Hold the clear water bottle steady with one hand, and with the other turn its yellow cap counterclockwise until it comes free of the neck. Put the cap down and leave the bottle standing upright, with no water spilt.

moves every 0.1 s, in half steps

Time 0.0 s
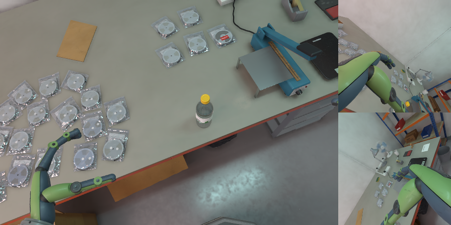C564 R592627323421534552561527575118t515472641i523610644m506610644e628577183 L446619282569528567570498428118t515527641i523390644m506390644e460575144

Rt500501500
R497506502502496499500t500504502i500495500m500495500 L504502502
R491516508504492500500t500504502 L511506507498498501500
R483526515506488499500t500504502i500500501m499500500 L518510515497496502500
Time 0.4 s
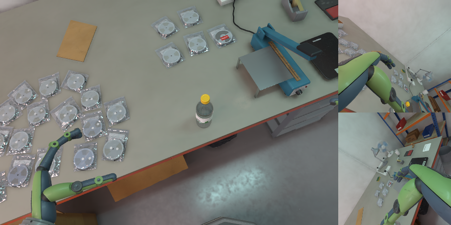C564 R591628323421534551560526576116t515475642i523606644m506607644e631578184 L446619282569528567570498429118t515527641i523390644m506390644e460575144

R480532517506486499500t500507502i500499500m500501500 L522512517497494502500
R478534518505486497500t500501500m500498500 L520514518497494502500
R479532515505484497500t500499500 L519514516497494502500
R479532515505486497500m500498500 L519512516497494502500
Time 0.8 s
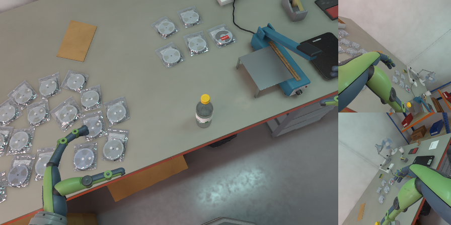C564 R587633326417533545553522582112t515478643i523605644m506605644e645583192 L450622286566531568572497431118t515527641i523390644m506390644e459575145

R479532515506486499500 L519512516
R479532515506486499500 L520512518497494502500
R477532516506484499500 L519514516
R477532516505484497500 L519514516498494504500
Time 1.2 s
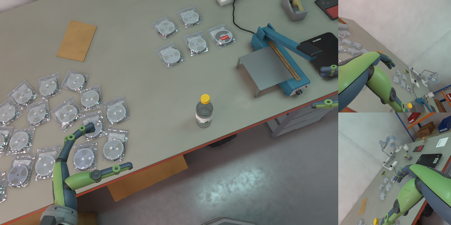C564 R584639329414532539546519587113t515477643i523605644m506605644e658590200 L453624289564532570574497433118t515527641i523390644m506390644e459575146

R475534517505484497500 L519514516498494504500
R472538519507482496500 L524516520498494504500e505494520
R468544524508478498500e559560581 L527518526495492503500e508492525
R464550526510476497500e558566591 L531522528495492503500e511492530
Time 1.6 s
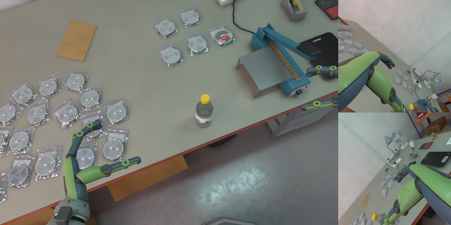C564 R580644331411533532539516591113t515477643i523605644m506605644e667597211 L456626292561535571576498435118t515527641i523390644m506390644e459574149

R463554527510476497500e552570593 L532524530495490503500e513492532
R462554526510476497500e542568589 L531522528495492503500e513492532
R468544520508480498500 L525518522495492503500
R474534516506484499500 L519514516
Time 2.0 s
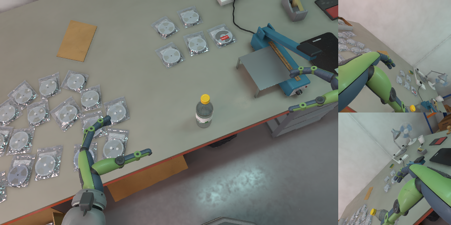C564 R575652335408533522527511596113t515477643i523605644m506605644e675608225 L461630296557538573579497439118t515527641i523390644m506390644e461573154

R478526511505488497500 L514510512498496501500
R482522509505490497500 L513510511498496501500
R482520509505490497500 L513508511498496501500
R483520510504490500500 L513508511498496501500
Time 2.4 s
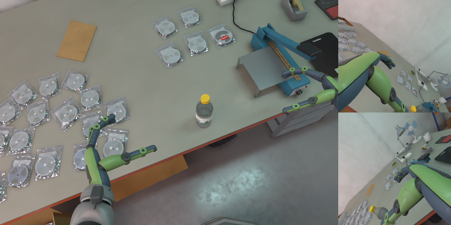C564 R571657337407533516520508598113t515477643i523605644m506605644e677614232 L463632299555539574581497441118t515527641i523390644m506390644e462572156

R482520509504488500500 L512504509498496501500
R483522510504488500500 L513506511498496501500
R482522509503490498500 L513508511498496501500
R483522510505490497500 L513510511498496501500
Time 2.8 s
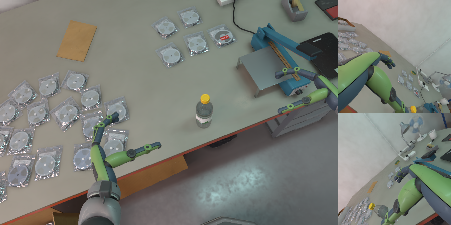C564 R569660338406533512514505599113t515477643i523605644m506605644e679619237 L465633301553540574582497443118t515527641i523390644m506390644e465571159

R482522509505490497500 L513510511497496502500
R478524511506486499500 L516512514497496502500
R472534515508482498500 L522516522495494503500
R461546521510476497500 L528522527495492503500
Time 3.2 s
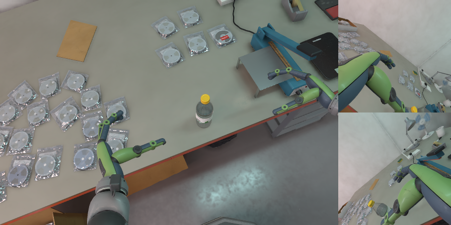C564 R566665340406534506508502600113t515477643i523605644m506605644e679624244 L467635303551542575584497445118t515527641i523390644m506390644e472570163

R453556524511474495500 L534526533496490505500
R448562527511470495500 L538530535494490506500
R433578532516462495500 L547538546492488507500
R413596538519452493500 L557546559490484506500
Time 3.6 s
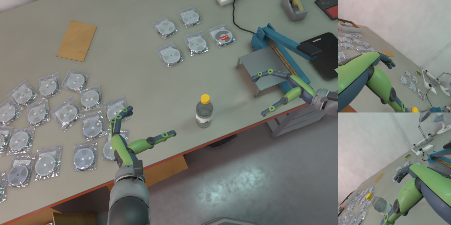C564 R556676345407537491488495599113t515477643i523605644m506605644e678636257 L474641310545547576587498451118t515527641i523390644m506390644e490569173

R393614539521444492500 L565556573488480507500
R379622536523440491500 L569562580486478508500
R374612520523444491500 L564562578488478507500
R378596506521450492500 L555558572489480509500
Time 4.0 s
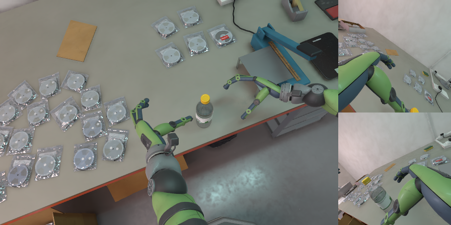C564 R539695349416543467458485589113t515477643i523605644m506605644e666656279 L484651323534554577592498461118t515527641i523390644m506390644e519577190

R399570491515466493500 L540546555492484507500
R426546486 L527532540494490506500
R457522486 L513518522497494502500
R478508490
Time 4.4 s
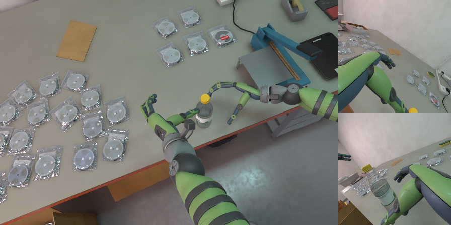C564 R527703348421547460447482583113t515477643i523605644m506605644e656664289 L488657330527557577594500467118t515527641i523390644m506390644e532585198

hold
hold
L499498498
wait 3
R501494497 L497496495
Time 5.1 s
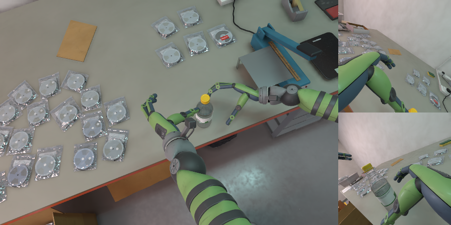C564 R527703347421547460447482583113t515477643i523605644m506605644e656664289 L488657330527557577594500467118t515527641i523390644m506390644e532586199

hold
hold
R498496497 L500496496
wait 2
R489502493t500505500i500496500m500496500
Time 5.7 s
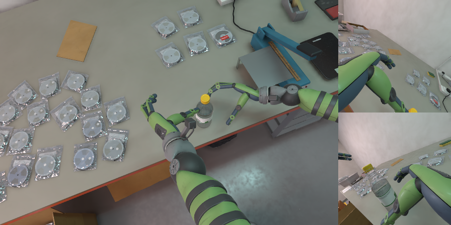C564 R527703347421547460447482583113t515477643i523605644m506605644e656663289 L488656330527557577594500467118t515527641i523390644m506390644e532585198

R478508487i500495500m500495500
R455516476501498502500t500505500i500495500m500495500
R437524466t500504502i500495500m500495500
R427528460t500504502i500495500m500495500
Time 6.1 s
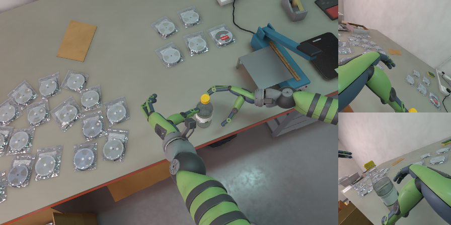C564 R523705345421546460447482583102t515483643i523600644m506600644e654665291 L488656330527557577594500467118t515527641i523390644m506390644e532585198

R429526461i500495500m500495500
R444520469t500501500i500495500m500495500
R459512475t500503500i500499500m500495500
R477506486t500505498i500502500m500495500
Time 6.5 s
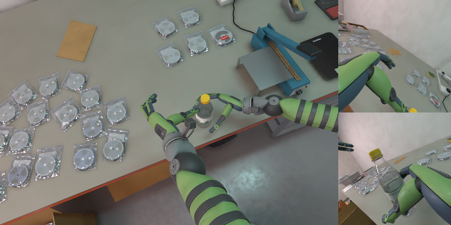C564 R512709340421546460447481583092t516487645i523594644m506593644e649668294 L488656330527557577594500467118t515527641i523390644m506390644e532585198

Rm500495500
R495500496i500501500m500495500
Rt500505499m500495500
Rt500505501m500495500
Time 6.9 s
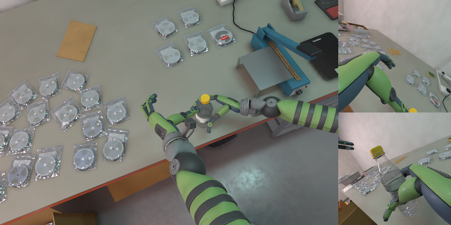C564 R511709339421546460447481583085t516491643i523596644m506586644e648669294 L488656330527557577594500467118t515527641i523390644m506390644e532585198

Rt499505501m500495500
Rt500505501m500495500
Rt500505501m501500500
Rt500505501m500501500 Lt508495502i500496499m500499500
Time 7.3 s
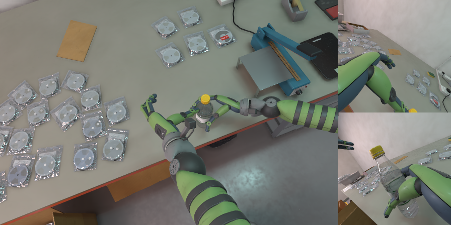C564 R510709339421546460447481583077t515497644i523596644m506582644e648669294 L488656330527557577594500467118t515527641i523390644m506390644e532585198

Rt500501500m500499500 Lt539471504i501482494m500490500
Rt500503501i500497500m500497500 Lt568432490i502470487m499465495
Lt563398465i503457473m498457490
Rt500503501i500497500 Lt517387445m498457481
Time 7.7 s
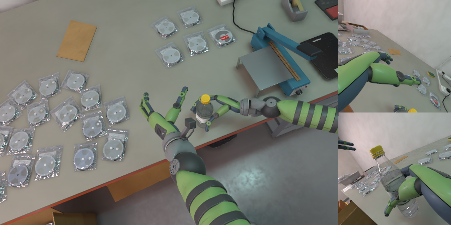C564 R511709339421546460447481583074t515499645i523594644m506582644e648669294 L488656330527557577594500467102t573482640i525365634m506365642e532585198

Ri500498500m500497499 Lt480416454m499473482
Rt500502500 Lt476460478i501493493m500487489
Rt500502500 Lt486489496i500501501m500498497
Lt497499500i498525515m500515510
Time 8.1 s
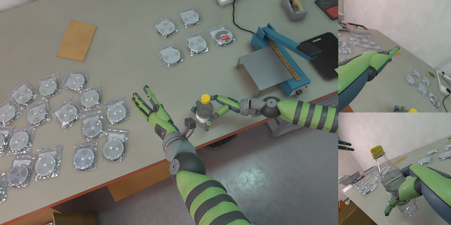C564 R511709339421546460447481583071t515500645i523592644m506582644e648669294 L488656330527557577594500467033t570383587i527339614m504331623e532585198

Lt499501502i496558518m500547519
Lt504505503i497567504m500569510
Lt505505503i498551491m500558498
Lt504504502m500537488
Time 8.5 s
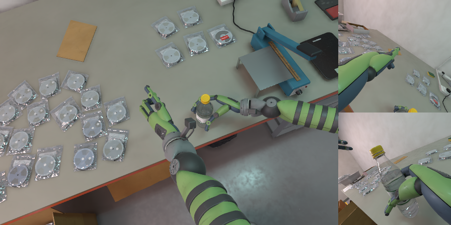C564 R511709339421546460447481583071t515501645i523592644m506582644e648669294 L488656330527557577594500467000t572386590i523412626m504400637e532585198

hold
hold
hold
Rt500512502i500493500m500494499
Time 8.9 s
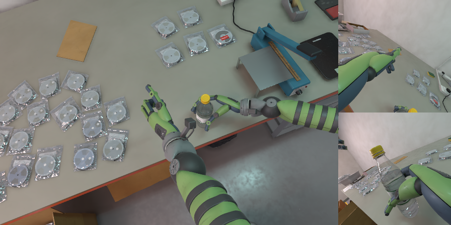C564 R511709339421546460447481583071t515501645i523592644m506581644e648669294 L488656330527557577594500467000t574388591i522420622m504416629e532585198

Rt501528504i499482499m500489498
Rt501542502i498474497m500484496 L500494496
Rt501537500m499481495 L500488493e503498493
Rt501538497i499479496m499475493 L503482489e499494487
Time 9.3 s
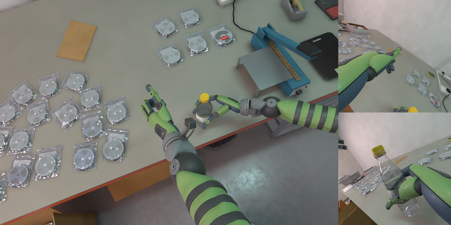C564 R511709339421546460447481583050t515515649i522580643m506580644e648669294 L488656330527557577594500467000t574388591i522420622m504416629e532585198

Rt502535497 L505474485501502497500e492488479
L507466481501504497500
L507458477
L508452471501506497500
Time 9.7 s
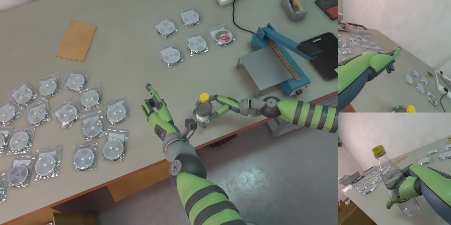C564 R511709339421546460447481583047t514516649i522578642m506579644e648669294 L490651327529557577594499466000t574388591i522420622m504416629e530583194

L509448469501506495500
L506444464501506495500
L505442462501506495500
L503442458500506496500
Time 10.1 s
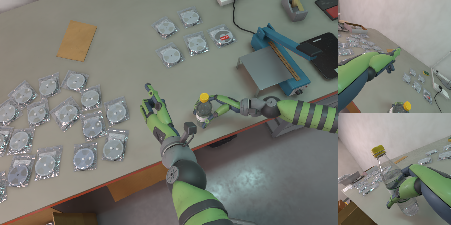C564 R511709339421546460447481583047t514516649i523578642m506579644e648669294 L491643322533556576593497463000t574388591i522420622m504416629e523577185

L499442456501506495500e426464432
L495444454501506495500e415466432
L493446453501508495500e405468432
L490446452501508495500e393470432
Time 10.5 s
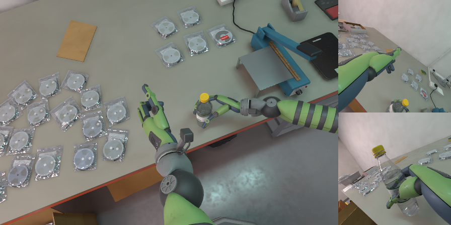C564 R511709339421546460447481583047t514516649i523578642m506579644e648669294 L491636317536555575592495460000t574388591i522420622m504416629e511572174

L486454457501508495500e388478439
L483462461502508496500e383484447
L481468465504508495500e379490454
L481476469504510495500e374496462
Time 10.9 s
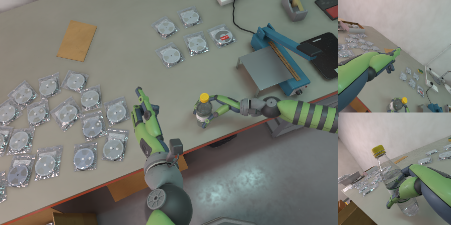C564 R511709339421546460447481583047t514516649i523578642m506579644e648669294 L489628310541553574589493456000t574388591i522420622m504416629e494569165

Rt503533497i499483497m500478494 L481482476504510495500e371502473
L482488483505510497500e370508483
L487496489505510497500e370514494
L491502494507510496500e372520505
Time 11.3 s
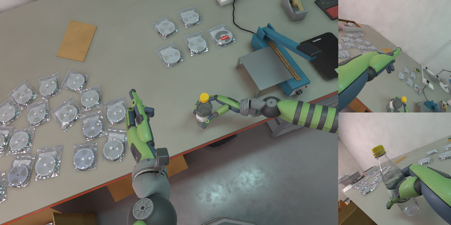C564 R511709339421546460447481583048t514515648i523578642m506579644e648669294 L487625307546550573587492451000t574388591i522420622m504416629e474570162

Rt503533498i499484498 L497508499507512496500e376526515
L503512505510512497500e382530525
L509516511510514497500e386534536
L517520516510514497500e391538545
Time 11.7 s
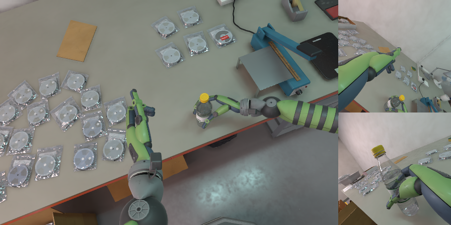C564 R511709339421546460447481583048t514515648i523578643m506579644e648669294 L487627308552546572583492445000t574388591i522420622m504416629e455574165

L524522516509514495500e400542551
L530524519510514494500e410544557
L535524519510514494500e420544560
L539524518511514495500e430544561
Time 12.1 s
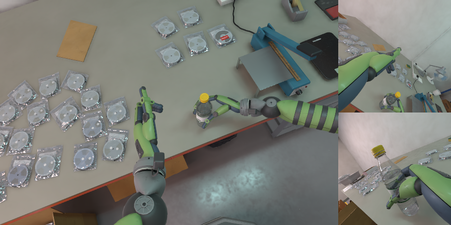C564 R511709339421546460447481583048t514515648i523578643m506579644e648669294 L492631311558541570579493439000t574388591i522420622m504416629e441580173

L543524516510514494500e438542563
L544524515510514494500e448542562
L545522512509514495500e456538559
L544520511509512495500e463536555
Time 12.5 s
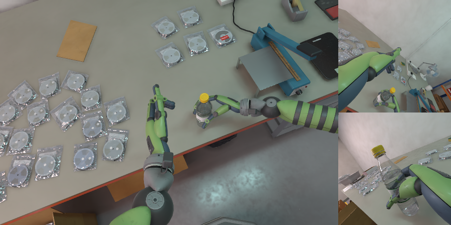C564 R510709339421546460447481583048t515515648i523578643m506579644e648669294 L499634313565536567573494432000t574388591i522420622m504416629e432586182

L540516508507510496500e470532551
L536514506507510496500e476530545
L531512505505508497500e481524537
L524510502505508497500e485520530
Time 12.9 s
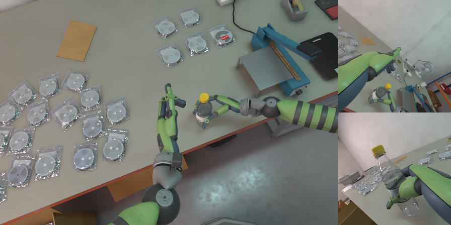C564 R510709339421546460447481583048t515515648i523578643m506579644e648669294 L505637315569532565570495428000t574388591i522420622m504416629e428591189

L519506500
L511502498
L506500499
hold
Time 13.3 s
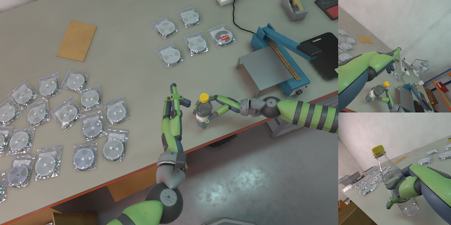C564 R510709339421546460447481583048t515515648i523578643m506579644e648669294 L508638315571531564568496427000t574388591i522420622m504416629e427592192

hold
hold
L501500509501506497500i500506497m500507497
L504502526504512495500i499517490m501519490
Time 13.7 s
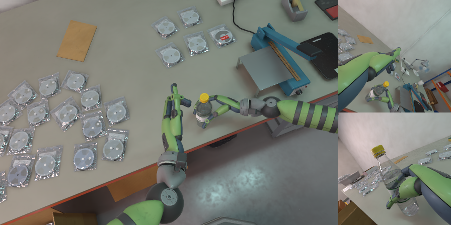C564 R511709339421546460447481583048t514515648i523578643m506579644e648669294 L508638315571530563568495426000t574388591i522421621m504417628e427592192

Rt504532498i498484498m499479494 L510508555505524490500i499516490m501518490
L515514582508534486500i499515489m500516488
L518526599508542483500t499500500i500503498m500504497
L518538606510546482500t498499500i500504497m500504496
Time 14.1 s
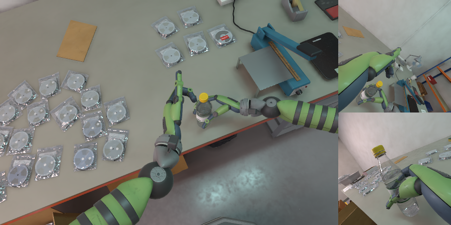C564 R510709339421546460447481583048t515515648i522578643m505579644e648669294 L511639324580525555557494418000t574388591i521440609m505438616e419605205

L519550605512548481500t496498500i500504496m500505496
L520558602512548481500t494497499i500505495m500506495
R499496498 L518568599512548481500i500505495m500505494
L518576595512548481500t503502500i500500499m500500499
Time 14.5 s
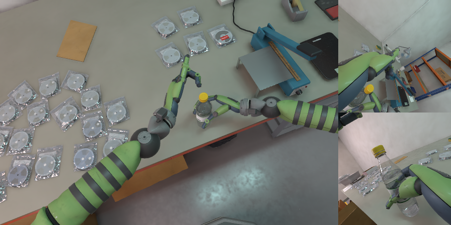C564 R510709339421546460447481583048t516515648i522579643m505578644e648669294 L515647341595513530531495405000t568385590i521445604m505444610e413632224

R499502498t501533498m500480495 L518584587512548481500t506503501
R499508498 L514590578510546482500
R501510497 L514590562510538485500
L511586545507528489500
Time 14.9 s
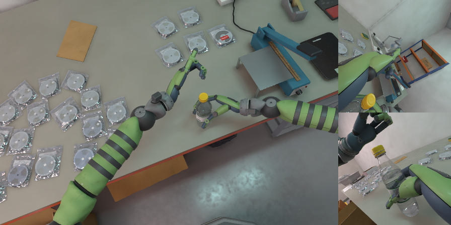C564 R510710339421546460447481583048t516515648i522579643m506578645e648669294 L518660353600503505505499400000t574388591i521444604m505443611e420658240

L507570526
R499508498 L503548512
L500526504500502500500
hold
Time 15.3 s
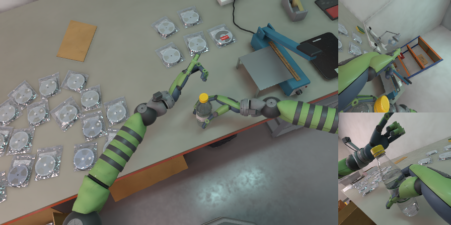C564 R511710339421546460447480582048t516515648i523579643m506579645e649669294 L519669356600499498498500400000t574388591i521444604m505443611e424668245

hold
L499498498500500500500
hold
Rt500533498i499484499
L501500495
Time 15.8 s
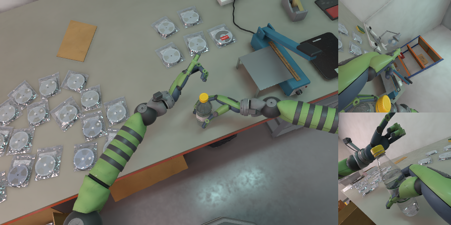C564 R511710339421546460447480583048t516516648i523579643m506579645e649670294 L519670356600500498498500400000t574388591i521444604m505443611e424668245

L507504489
L518512480
L532518469
L545520459
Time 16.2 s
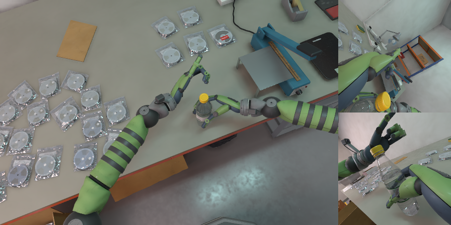C564 R511710339421546460447480583047t515517649i523579644m506579645e649669294 L521671354600500498498500400000t574388591i521444604m505443611e423669244

L556518450
L554512451
L547506458
L530500472
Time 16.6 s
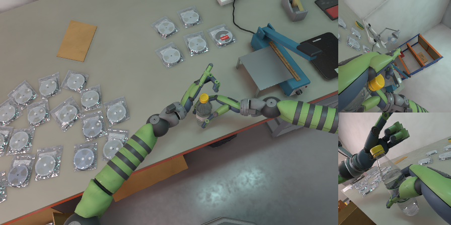C564 R511710339421546460447480583047t515517649i523579644m506579645e649669294 L530674347600500498498500400000t574388591i521444604m505443611e422673243

L516500483
L506498491
hold
hold
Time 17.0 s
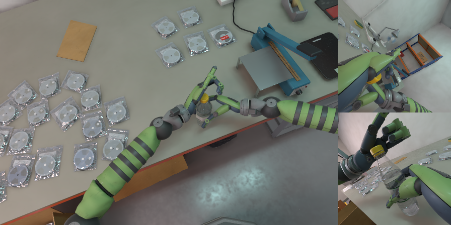C564 R511710339421546460447480583047t515517649i523579644m506579645e649670294 L532674345600500498498500400000t574388591i521444604m505443611e422673242

L499498498
Li500505493m500506492
L500498500i500508487m500509485
L503498501500498500500i500507487m500508485
L507498503500496500500i500507486m500508485
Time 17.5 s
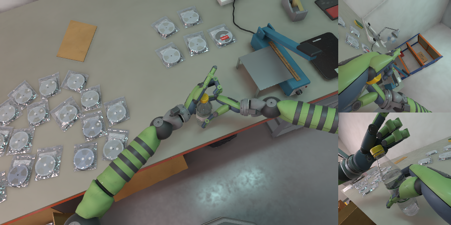C564 R511710339421546460447480583047t515517649i523579644m506579645e649670294 L532674345600500498498500400000t574388591i521451591m505452595e422673242

L508498502i500507486m500508484
L507502503500494500500i501506486m500507484
L505506504500492500500i500500499m500500499
L501512509500484500500t498499500i500500499m500500499
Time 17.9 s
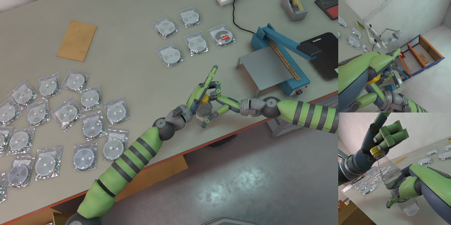C564 R511710339421546460447480583047t515517649i523579644m506579645e649670294 L533675346600500502502500400000t574388591i522457579m505458582e422674243

L500516512500478500500t496498499i500500498m500500498
L499518517500468500500t495498499i500500497m500500496
L497520523502460499500t496498499i500500496m500500495
L495520526502454499500t501500500i500500495m500500495
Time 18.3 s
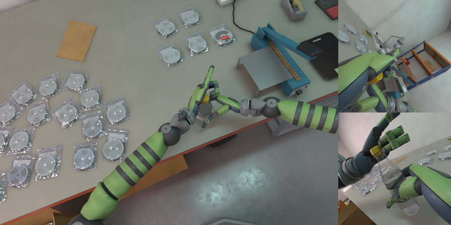C564 R511710339421546460447480583047t515517649i523579644m506579645e649670294 L533676350599501515515500401000t569386590i522457576m505458578e422678242

L493522527501450497500t504502501m500500495
L489520528500450496500i501500494m500499494e528602500
L488518526502450492500i501499495m500499494e536612502
L488516526503448489500i501499494m500499494e548618506
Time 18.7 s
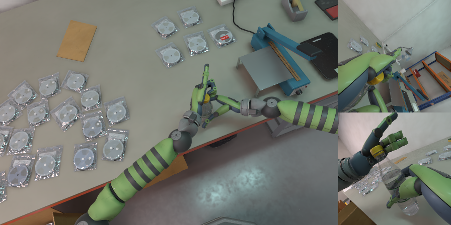C564 R511710339421546460447480583047t514517649i523579644m506579645e649670294 L531678355592505540540501408000t575389592i522458572m505457571e424684243

L485514525504448488500i500499494m500499494e555616509
L482514525506448487500
L480514524506446487500i500498494m500498494
Rt503533497i498483497m499480495 L478514522507446489500m500499494e564576520
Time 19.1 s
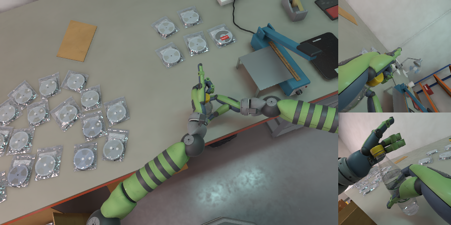C564 R511710339421546459446481582047t513517649i523579644m506579645e648670294 L528678361576506564564501424000t575389592i522461571m505457568e430692245

L477514521507444489500i500497493e561550524
L476512519510444489500m500498494e563540527
L475512517510444489500i500496493e567536530
Rt505533498i498484498 L474514516511444491500i501496492m501498494e565524531
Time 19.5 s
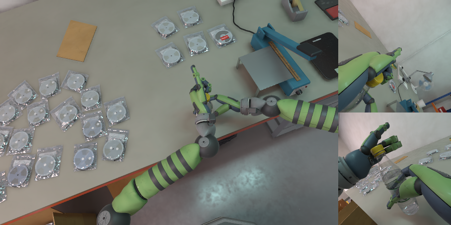C564 R511710339421546459446481582048t513516648i523579644m506579646e648669294 L523678365557506582582500443000t575389592i522463571m504457566e437694249

L472514515511444491500e566506535
L472514512512444493500m501498494e567502534
L472514512513446494500
L471514510513446494500
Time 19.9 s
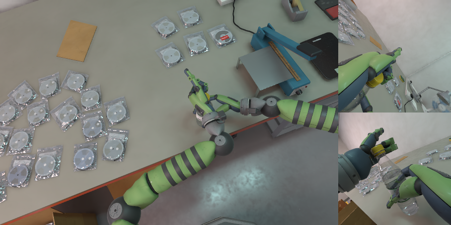C564 R511710339421546459446481582047t514517649i523579644m506579646e648670294 L518678367535506593594500465000t575389592i522462571m505457566e445692254

L470514509513446494500
L469514507514446496500
L471512506514446496500
L470506504515448498500
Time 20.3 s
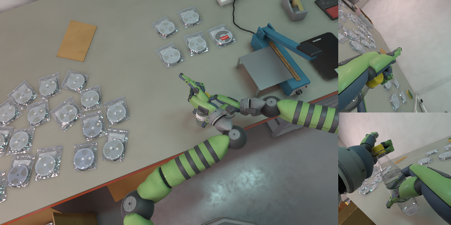C564 R511710340421546460447480582047t515517649i523579644m506579646e648670294 L511678368505506600600500495000t575389592i522462571m505457566e456691259

L471498502515450498500
L475488501514458501500
L483480499514468501500
L490478499513480502500
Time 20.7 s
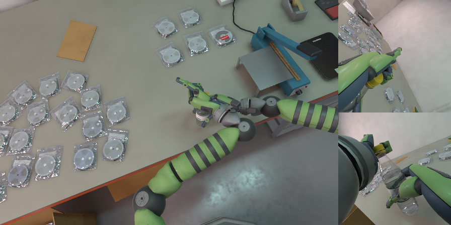C564 R511710340421546460447481583047t516517649i523580644m506579646e648670294 L506677368485504599599500515000t575389592i522463571m504457566e465690262

hold
Lm501498494
hold
hold
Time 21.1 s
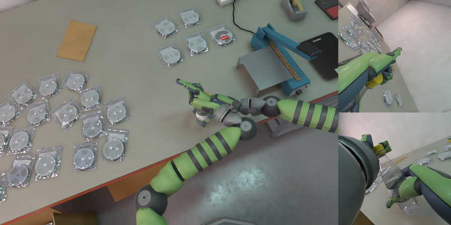C564 R511710340420546460447480583047t515517649i523580644m506580646e648670294 L506676367482501598598500518000t575389592i521463571m504457566e467689262

L498486504
L499486503502498499500i501497495m501500497
L499484503i500496507m501502511e511500503
L502482499i500492516m501496529
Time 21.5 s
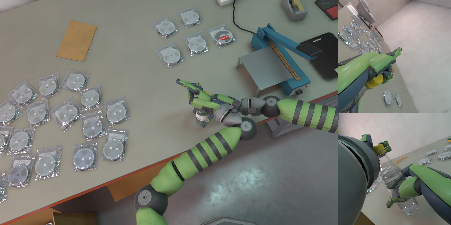C564 R511710340420545460447481583047t516517649i523580644m506579646e648670294 L506676367482500598598500518000t575389592i522460574m503459570e467689262

L504484495i500488521m502492533
L505484492t499499500i500491518m502489528
L507496489i500494510m501494510
L509494488m500497503
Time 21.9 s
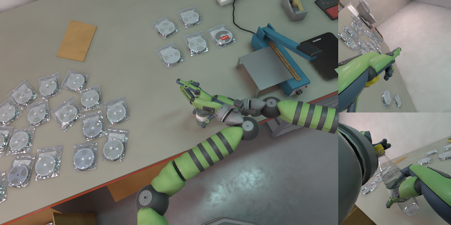C564 R511710339421546460447480583047t516517649i523580644m506579646e649670294 L507674366481500598598500519000t573388592i521450595m505449602e468689263

L509486488i500499502m500499500
L509474488500502500500
L510460485500506500500
L513452483500512500500
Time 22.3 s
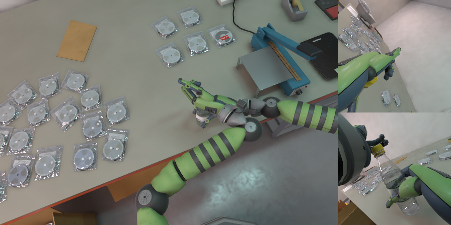C564 R511710339421546460447480583047t516517649i523580644m506579646e649670294 L509670365483500599599500517000t573388592i521449597m505448602e468688263

L516450481500518500500
L517456482500520500500
L515468482500518500500
L511480487500514500500
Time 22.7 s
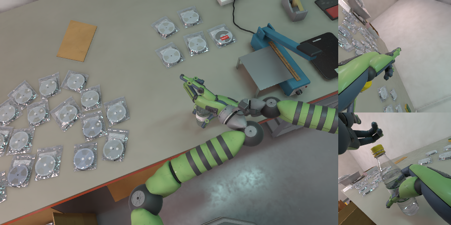C564 R511710339421546460447480583047t516517649i523580644m506579646e649670294 L511664363492500600600500508000t573388592i521449597m505448602e463685263

hold
hold
hold
hold
Lt503503502i500499504
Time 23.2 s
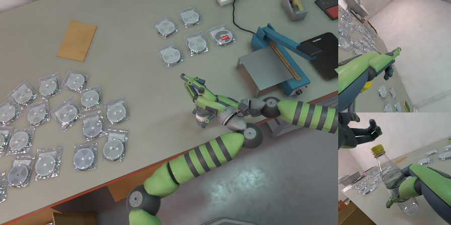C564 R511710339421546460447480583047t516517649i523580644m506579646e649670294 L513663362495500600600500505000t573388592i521449597m505448602e462685262

Lt515526516i499493521m500504497
Lt510567539i497471540m500509491
Lt475603550i495454539m501515483
Rt501532497 Lt431612533i495454522
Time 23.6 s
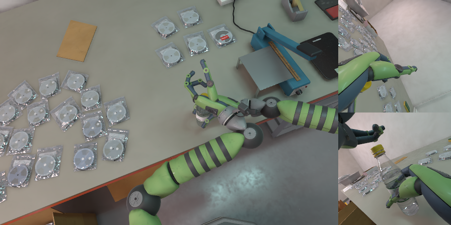C564 R511710339421546460447480583047t516517649i523580644m506579646e649670294 L513663362495500600600500505020t572471640i518412642m506461589e462685262

Lt440573512m501506491
Lt461538495i498485500m501503495
Lt485513496m500503496
Li500496500m500502497
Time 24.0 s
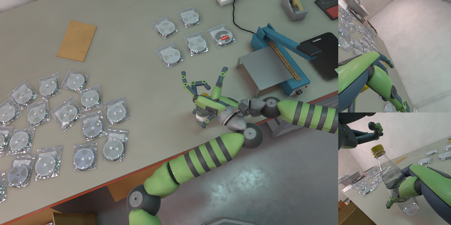C564 R511710339421546460447480583048t516516648i523580644m506579646e649670294 L513663362495500600600500505084t517527641i515390644m506466582e462685262

Lt497501500
hold
hold
hold
L497498495498510504500t500492502i500506500
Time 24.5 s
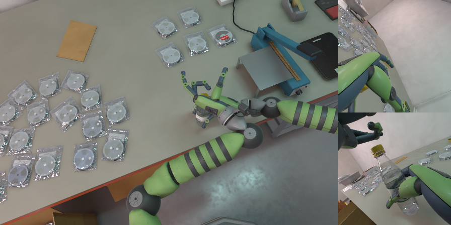C564 R511710339421546460447480583048t516516648i523580644m506579646e649670294 L513663362495500600600500505085t515528641i515389644m507466581e462685262

L494498490494524509500t500487503i500511500e446510481
L485498483486550516500t500487504i500512500
L478500476478574522500t500486501i500512500
L475500471475592529500t500486501i500512500
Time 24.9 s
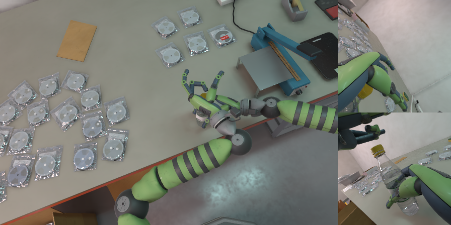C564 R511710339421546460447480583048t516516648i523580644m506579646e648670294 L512663360515507599599506484062t515512646i515403644m507466581e449686258

L476502468472600531500t500490498i500512500e315468395
L481502469471604534500i500512500e334442392
L484502470470602532500t500499500i500512500e362410399
L486498473475592529500i500512500e393388415
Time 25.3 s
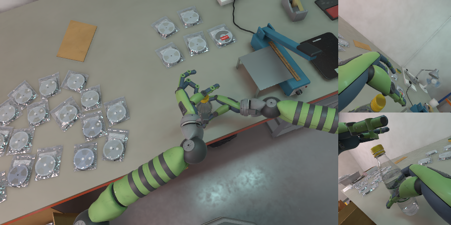C564 R511710339421546460447480583048t515516648i523580644m506579646e649670294 L512666355560528575574515435048t515506646i515419644m507466581e422678243

L487496478478578522500t500496498i500505500
R499506498 L490494483483566518500t500495500i500504500
L492496486484556517500t500490501
L492494491488542512500t500493502i500509499m500500499
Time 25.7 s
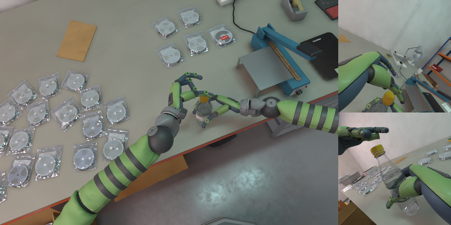C564 R511710339421546460447480583048t515516648i523580644m506579646e649670294 L512667351578542546545514412039t515500645i515426644m506466581e413657233

L494492494492532510500t500499500i500501500m500501500e516374481
L495494496492524507500t499496500i500498500e526396489
L493494497494520506500t499498500i500499500m500501500
L495494499496516505500t499499500i500498500
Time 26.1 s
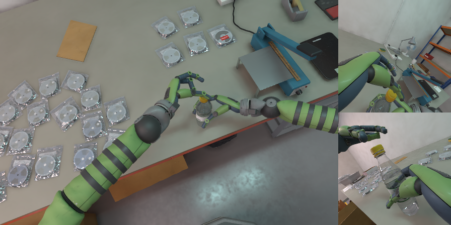C564 R511710339421546460447480583048t516516648i523580644m506579646e649670294 L511668349583549528526511404033t516495646i515428644m506466581e416639231

L495492499496516505500t499499500i500499500m500501500e514474503
L498496497496518505500t499497500e502518511
L500496496494520506500
L501498495494520506500
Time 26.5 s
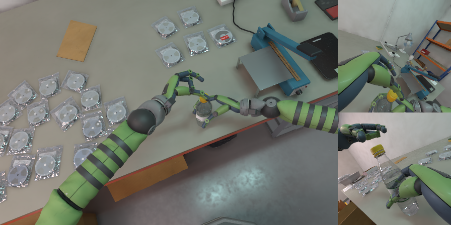C564 R511710339421546460447480583048t515516648i523580644m506579646e649670294 L511667349584551521518510402033t516494646i515427644m506466581e417638232

L500498493494522506500
L499500494492530510500e505594535
L499502491489542513500
L499506491489544513500
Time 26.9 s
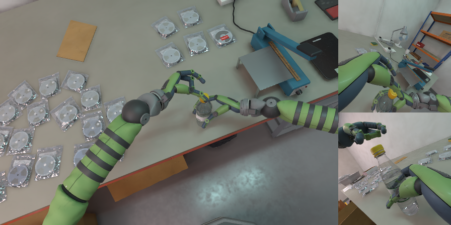C564 R511710339421546460447480583048t515516648i523580644m506579646e649670294 L510667347583556505502505400032t516493646i515427644m506466581e417651237

L501514490490538511500
L500524493494526506500
L501532495
L499532498
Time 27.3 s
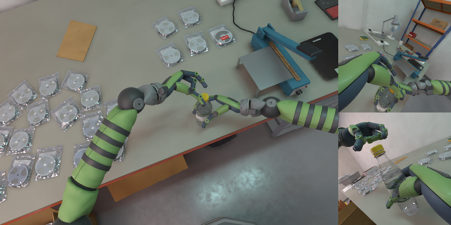C564 R511710339421546460447480583048t515516648i523580644m506579646e649670294 L510671346579560488485501401032t516493646i515427644m506466581e422659242

L499528498
L499518498
hold
Rt500532498
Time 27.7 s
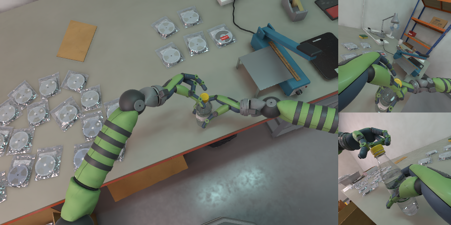C564 R511710339421546460447480583048t515516648i523580644m506579646e649670294 L510675346579560487484501401032t516493646i515427644m506466581e422661242

hold
hold
L501500497500498500500t499496500i500504500
Lt499490501i500509500
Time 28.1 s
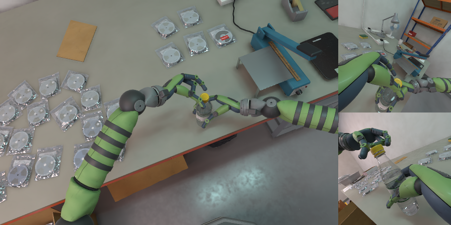C564 R511710339421546460447480583048t515517648i523580644m506579646e649670294 L510675346579560488484501401031t516492646i515428644m506466581e422661242

L500500496500496500500t499488501i500512500
L498498497500494500500t499488500i500511500
Lt499490500i500505500
L501498497500494500500t499499500i500503498
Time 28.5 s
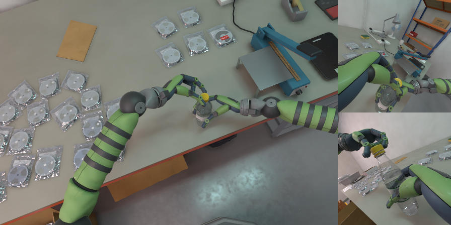C564 R511710339421546460447480583048t515517648i523580644m506579646e649670294 L510675345579560490487501401017t516483647i515437645m506465580e421660241

L501498497500494500500t499495501i501509496m500501497
L501498497500492500500t499489501i501514495m501500496
L500498496500484500500t500486501
L500498493500476500500t500485501i501513496m501500496
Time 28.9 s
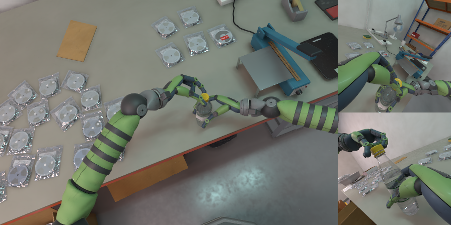C564 R511710339421546460447480583048t515517648i523580644m506579646e649670294 L511675346580560493491500400016t516483647i515439643m507465579e420658240

L499498491501470502500i501513496m500500496
L499498491501468502500
L500498493500468500500t499487500i502514495m500500496
L500498493500470500500
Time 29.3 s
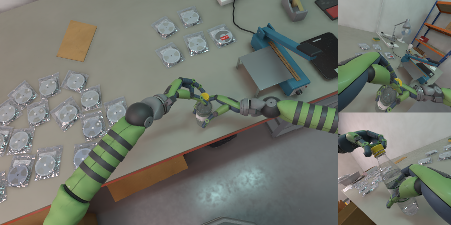C564 R511710339421546460447480583048t515517648i523580644m506579646e649670294 L511675345580560506507500400015t516482647i515438644m506465576e417647235

L503498493500470500500m500500496
L500498493500470500500
L502498492500470500500e544382476
L501500490500470500500m501500496e537408480
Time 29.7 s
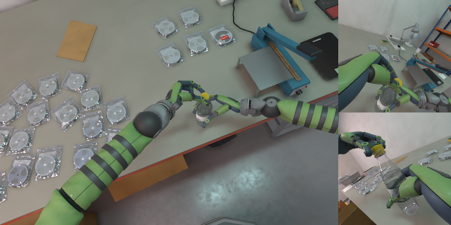C564 R511710339421546460447480583048t515517648i523580644m506579646e649670294 L511675345578560519523500403016t516483647i516438644m506465574e421628230

L502500492500468500500e523446488
L502498492500466500500e509478495
L503498493500464500500m500500496
L503496493502462499500
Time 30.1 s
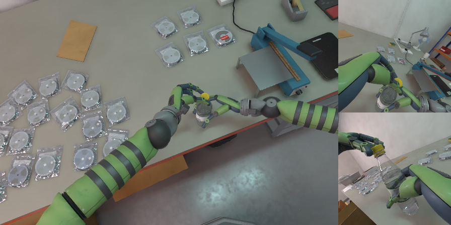C564 R511710339421546460447480583048t515517648i523580644m506579646e649670294 L511675345573561532540500408016t516482647i516438644m507465572e423622229

L504498495502462499500
R498506497t502532497 L506498494502450499500m501499496e522496517
L509498492500430500500e563462530
L513498490500410500500e596452550
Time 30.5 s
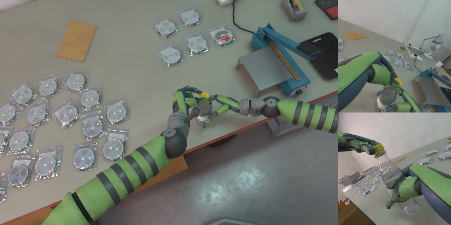C564 R511710339421546460447481583049t515516648i523580644m506579646e649670294 L511675345563560549561500421017t516483647i516438644m507464569e426622231

L517496490502396499500e622462571
L518498491502390499500e643486589
L519498493500388500500e660506597
L520498495499388503500e672526599
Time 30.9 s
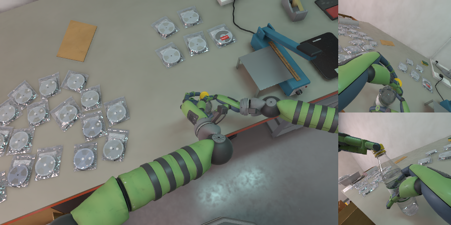C564 R511710340421546460447481583049t515516648i523580644m506580646e648670294 L512675345529559575594499465017t516483647i516439643m507464569e445617242

L521498496499386503500e687534592
L522500498498388504500e705526572
L521500499498394501500e712520552
L517500501498402501500e706522532
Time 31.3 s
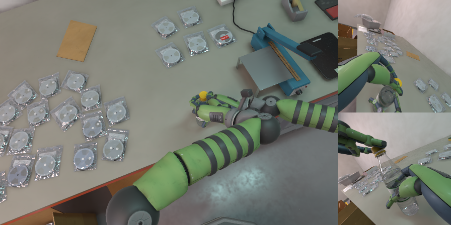C564 R510710340421546459447481583049t516516648i523581644m506580646e648669294 L512675346481560578597499524017t516483647i516438643m507464569e475621254

L513498502500420500500e673528519
L509498504500440500500e636532511
L505498501500464500500
hold
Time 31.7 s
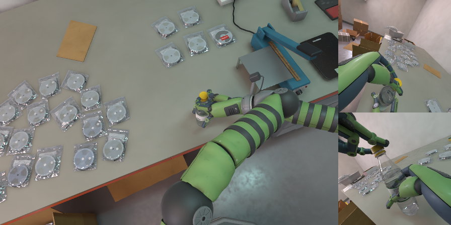C564 R510710340421546460447481583049t516516648i523581644m506580646e648669294 L513674346454559566582500558017t516483647i516438643m507464569e498624256

hold
Rt500532498
hold
hold
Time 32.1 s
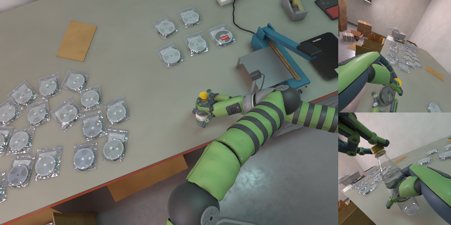C564 R510710339421546460447481583049t516516648i523581644m506580646e648669294 L513674345452559565580500560017t516483647i515438643m507464569e500625256

L499498498500500500500
hold
Lt501487501
hold
Lt501492501i501508498m500500498
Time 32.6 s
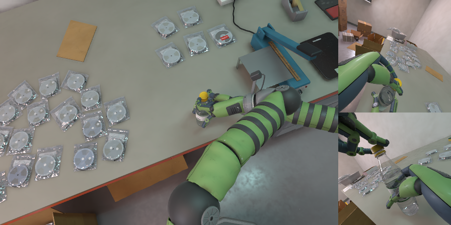C564 R510710339421546460447481583049t515516648i523581644m506580646e648669294 L513674345452559565580500560016t516482647i515438643m507464569e500625256

L497500499499502498500t500499500i500501500m500500499
L497500499497504499500t500501500i500499500m500500499e504492495
L496500498496506498500t500502500m501500500e502484492
L496500498497510499500t499503500i500499500m501500500
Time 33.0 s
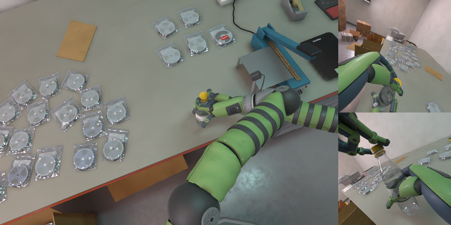C564 R510710339421546460447481583049t515516648i523580644m506580646e648669294 L513674346453559565581500559019t516484647i515436644m507464569e500624255

L495500496499520498500t499503500i500498500e487456478
L492500495499538498500t499508499i500491500m500500502
L488498491499562498500t499509498i500490499m500502505
L482498490499580498500t499506499i500493500m500501504
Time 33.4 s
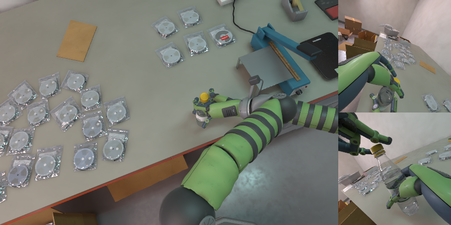C564 R511710339421546460447480583049t515516648i523580644m506580646e648670294 L512674346465560572590500544030t516491646i515428644m507465571e495615251

L478498490500598500500m500504506
L479498492500612500500t499500500m500502506
L478500495500622500500
L481500495498624501500m500501504
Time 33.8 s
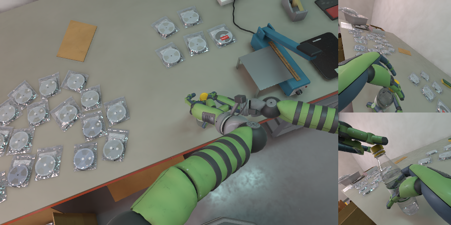C564 R511710339421546460447480583049t515516648i523580644m506580646e648670294 L511674346508559580599500490033t516494646i515426644m507467576e472601239

L482500497498624501500m500500503
L482500501498622501500
L481498504500620500500m500500503
L481498507500616500500m500500503
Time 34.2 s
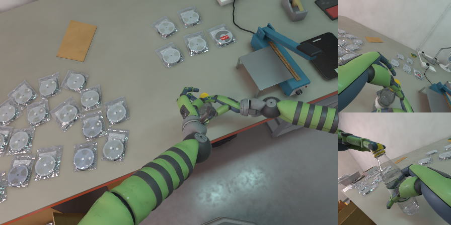C564 R511710339421546460447480583049t515516648i523580644m506580646e649670294 L512674346550560562578500437033t516494646i515426644m506466577e451597227

L483498510500612500500
L485498514500608500500m500500503
L487496517502606499500
L489496516502596499500
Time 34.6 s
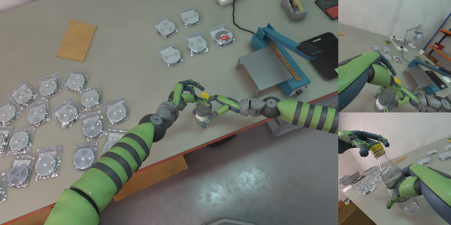C564 R511710339421546460447480583049t515516648i523580644m506580646e649670294 L512675345578561516521500402033t516494646i515426644m506466579e439607229

L489498513502576499500
L491498508502552499500
L495500503
hold
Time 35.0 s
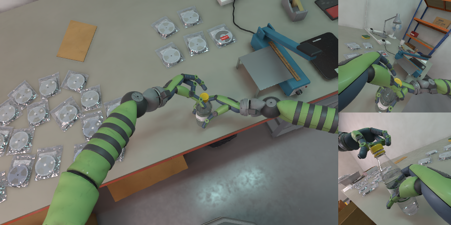C564 R510710339421546460447480583049t515516648i523580644m506580646e648670294 L510675346579561489486500401033t516494646i515426644m506466579e438617238

hold
hold
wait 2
Lt499497500i500503500
L499498498500498500500t499492501i500509500
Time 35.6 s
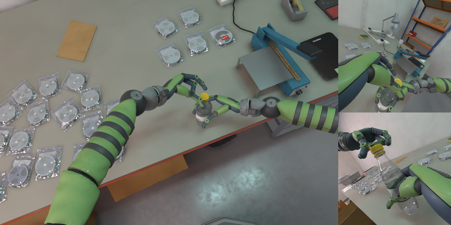C564 R511710339421546460447480583049t515516648i523580644m506580646e649670294 L511675346579560488485501401032t516493646i515426644m506466579e438618238

Lt499488501i500513500
L500498496500496500500t499488501i500512500
L500498496500494500500t499489500i500506500
Lt498499500i500503499
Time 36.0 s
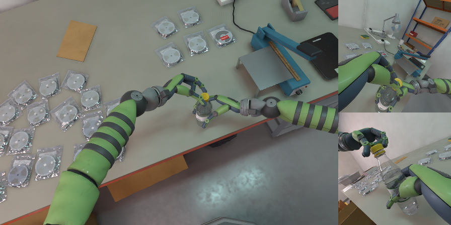C564 R511710339421546460447480583049t515516648i523580644m506580646e649670294 L511675346579560489486501401018t516484647i515437645m506465579e438617238

L501498497500494500500t499495500i501509496m500501499
L499498498500492500500t499489501i501514494m500500496
L500498496500484500500t499486501i501514495
L500498493500472500500t499484501i501514496m501500496
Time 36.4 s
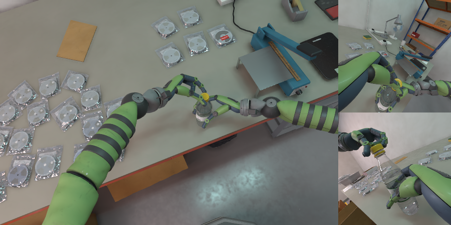C564 R511710339421546460447480583049t515516648i523580644m506580646e649670294 L511674346579560492490500401018t516485647i515439643m506465578e438616236

L502498487500448500500m501500496
Rt502532499m499479494 L502498485500426500500
L505498481500408500500i502514495m500500496
L508498479500400500500e550424458
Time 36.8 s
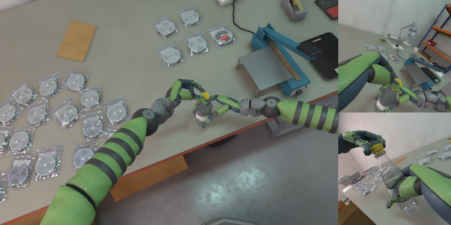C564 R511710339421546460447480583048t515517648i523580644m506580646e649670294 L511674346579560514517500402017t516484647i515440644m507464576e438607229

Rt502531497 L509498480500394500500
L512500481500390500500t500486501m500500496
L514500484501388502500
L517500485501388502500
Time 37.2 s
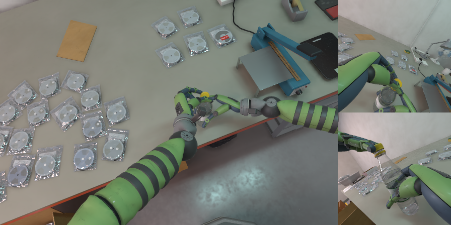C564 R511710340420545460447481583049t515516648i523580644m506580646e648670294 L511674345556559558573499431017t515484647i515440644m506464572e451597227

L519500489499388503500t501486500m501500496
L520500490499388503500e640530581
L522500494498386501500e646552590
L522500498498386501500i501513495m500500496
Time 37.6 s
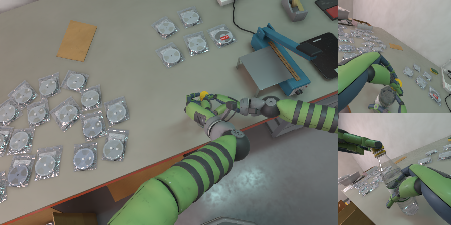C564 R510710340421546460447481583049t516516648i523580644m506580646e648670294 L511674345513559579599499484018t516484647i515440644m507464570e471599237

L522500501498390501500
L521500504498396501500
L519502505500408500500
L514502503500426500500e618592548
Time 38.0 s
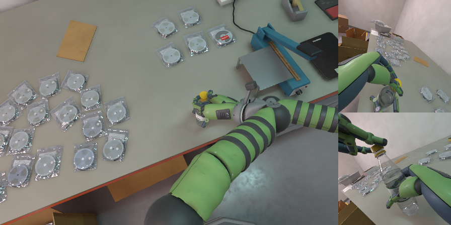C564 R510710340421546460447481583049t516516648i523580644m506580646e648669294 L512674345468560573592500540018t516484647i515440644m506463568e494612249

L509500504501448502500e594568527
L505494501e565536510
L501488502e541512498
L500478500e525494492
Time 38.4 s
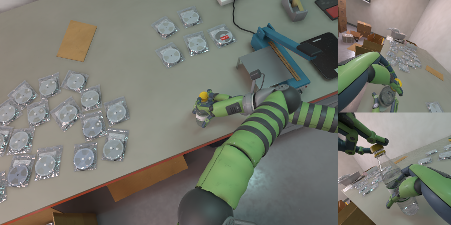C564 R510710339421546460447481583049t516516648i523580644m506580646e648669294 L512674345452560564580500560017t516484647i515439644m506463568e506619252

L498470501e519488489
L500466500e516486488
L500468500e513488490
Le510494494
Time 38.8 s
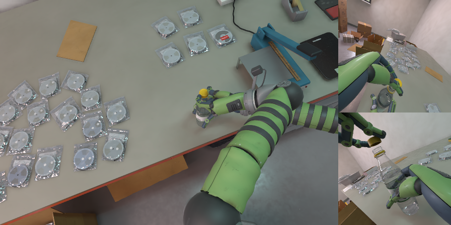C564 R511710339421546460447480582049t515516648i523580644m506580646e648670294 L512669346452560564580500560017t516484647i515439644m506463568e508617250

hold
hold
hold
R500502496t501527499i499485498m500482495 L486494492500508500500
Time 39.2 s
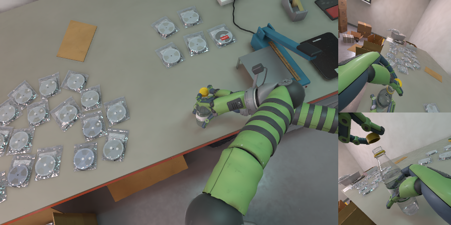C564 R511710339421546460447480582049t515516648i523580644m506580646e648670294 L513668346452560564580500560017t516484647i515439644m506463568e509617249

R500500496t500511500i499494499m500492498 L471492487502518499500
R498496497t500499500i500501500m499500500 L447490478502534499500
R498494497t500499500m499501500 L429492471502548499500
Rt501500500i500501500m500501500 L414502466500560500500
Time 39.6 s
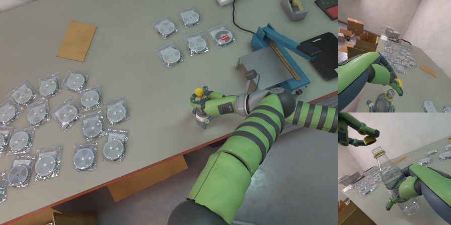C564 R511710339421546460447481583055t515512647i523582644m506582646e648669294 L508667345459559569586500551017t516484647i515439644m506463568e499606244

R499494498t500501500i500501500m500501500 L406524464500570500500
Rt501498500i500503500m500503499 L403550463500580500500
Rt501486498i500509500m500507498 L412576467500584500500
Rt501478495i500516500m500513497 L424596471500588500500
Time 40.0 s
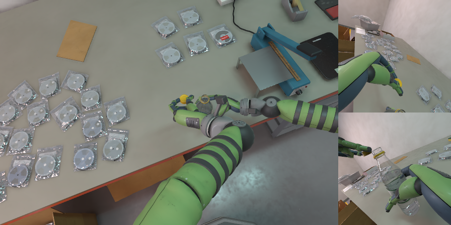C564 R510709339421546460447481583065t515506647i523588644m506586645e648669294 L494672341492558581600500509017t516484647i515440644m506463568e477593231

Rt500476497i500522499m500514498 L442606477499586498500
Rt500482498i500525498m500514500 L452612482499586498500
Rt500484498i500514499m500514500 L462610488499582498500
Rt500487496i500502500m500510500 L469610491500580500500
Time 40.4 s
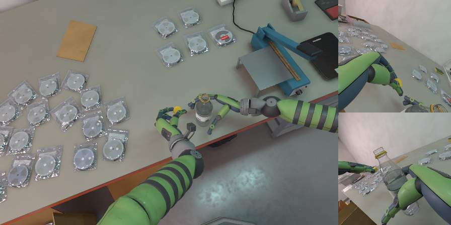C564 R511709339421546460447481583115t515481643i523616642m506605644e648668294 L487689338529558576593500464017t516484647i515440644m506463568e460593227

Rt500492497i500495501 L476610496500576500500e373580518
Rm500502500 L478616499500574500500
Rt500499500i500498501 L483618499500556500500
L486618499
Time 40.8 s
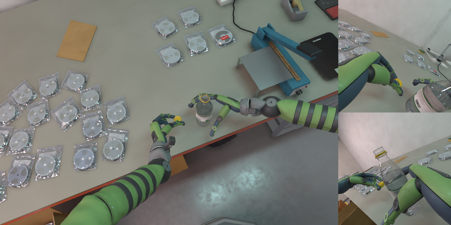C564 R510709339421546460447481583118t515473641i523611643m506610644e648668294 L485707337556559558572500431017t516484647i515439644m506463568e441606230

L493598500502514499500
R501498497 L497574499
L500552500
L500538500
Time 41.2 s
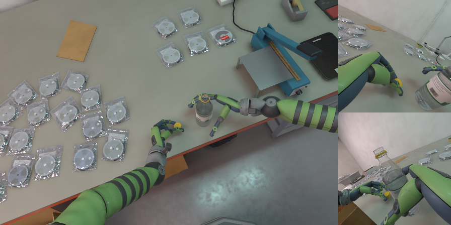C564 R510709339421546460447481583118t515472641i523610644m506610644e648668294 L485720336559559555568500426017t516484647i515439644m506463568e435618235

L500530500
L500522500
L499514498
hold
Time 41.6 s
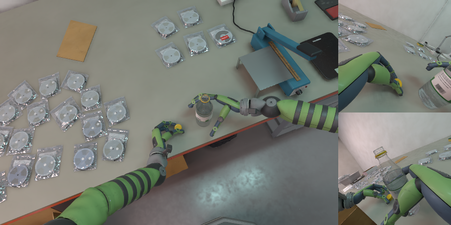C564 R510709339421546460447481583118t515472641i523610644m506610644e648668294 L485725337560559555568500426017t516484647i515439644m506463568e434621237

hold
hold
hold
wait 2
L502500499
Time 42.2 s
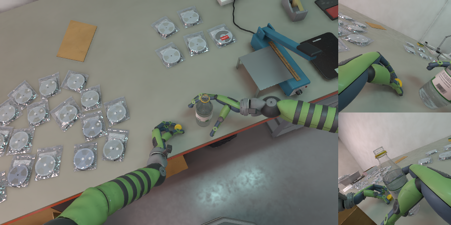C564 R510709339421546460447481583118t515472641i523610644m506610644e648668294 L485726337560559555568500426017t516484647i515439644m506463568e434622238

hold
hold
hold
R504496500 Lt500492501i501508498
R509494504 Lt500499500i500501500m500500499
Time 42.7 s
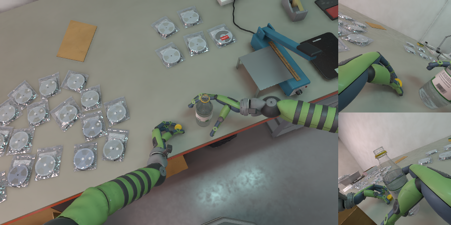C564 R511709339421546460447481583118t515472641i523610644m506610644e648668294 L485726337560559555568500426018t517484647i515439644m506463568e434622238

R521490508 Lt500501500i500499500m500500499
R532486514 Lt500502500i500499500m500500499
R546478521 L498492497t500502500i500498500m501500500
R557472529 L494484494t500502500i500497500m500500501
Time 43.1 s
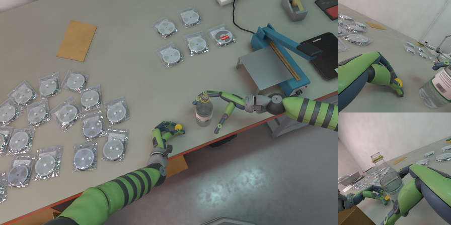C564 R516707342421546460447481583118t515472641i523610644m506610644e651667293 L485726337560559555568500426021t517487647i515437644m507463568e434622238

R564466532 L488466488t499507499i500490499m500502503
R566464532 L481448481t498512499i500486500m500501505
R566462532 L471426471t498516498i500483500m500502509
R565458531 L459412459t498511498
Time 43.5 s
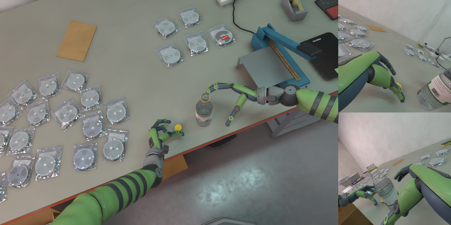C564 R526702347421546460447481583118t515472641i523610644m506610644e655664289 L482718334559559555568500427042t516500645i515420644m507466575e433616233

R563456530 L449406451t499504499m500501506
R561454531 L443406445m500501504
R554454528 L443416445
R550458524 L448426449
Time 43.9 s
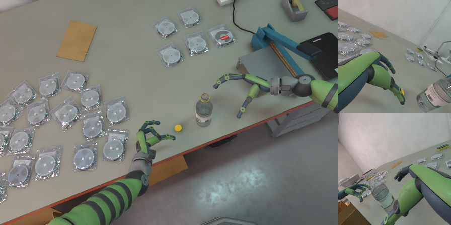C564 R536695352421546460447481583118t515472641i523610644m506610644e659660287 L473704326559559555568500427045t515502645i515417644m506467580e431604219

R538466517 L459444459m500500501
R526474512 L471462471
L484478482
R505492501
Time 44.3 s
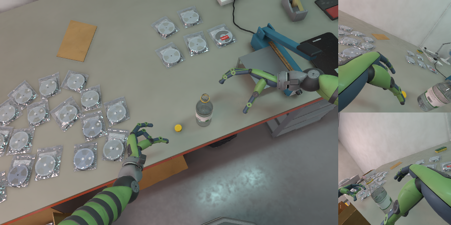C564 R540691354421546460447481583118t515472641i523610644m506610644e660658285 L469698322559559555568500426045t515502645i515417644m506466580e429599210

hold
hold
hold
hold
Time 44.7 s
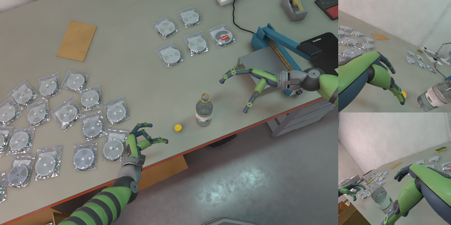C564 R540691354421546460447481583118t515472641i523610644m506610644e660658285 L468697321559559555568500426045t515502645i515417644m506466580e429599209

hold
hold
hold
hold
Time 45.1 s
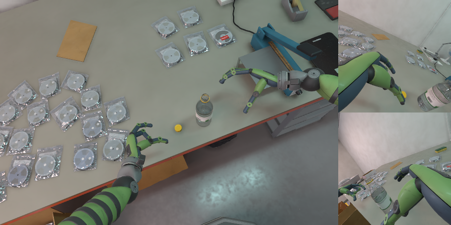C564 R540691354421546460447481583118t515472641i523610644m506610644e660658285 L468697321559559555568500426045t515502645i515417644m506466580e429599209

done
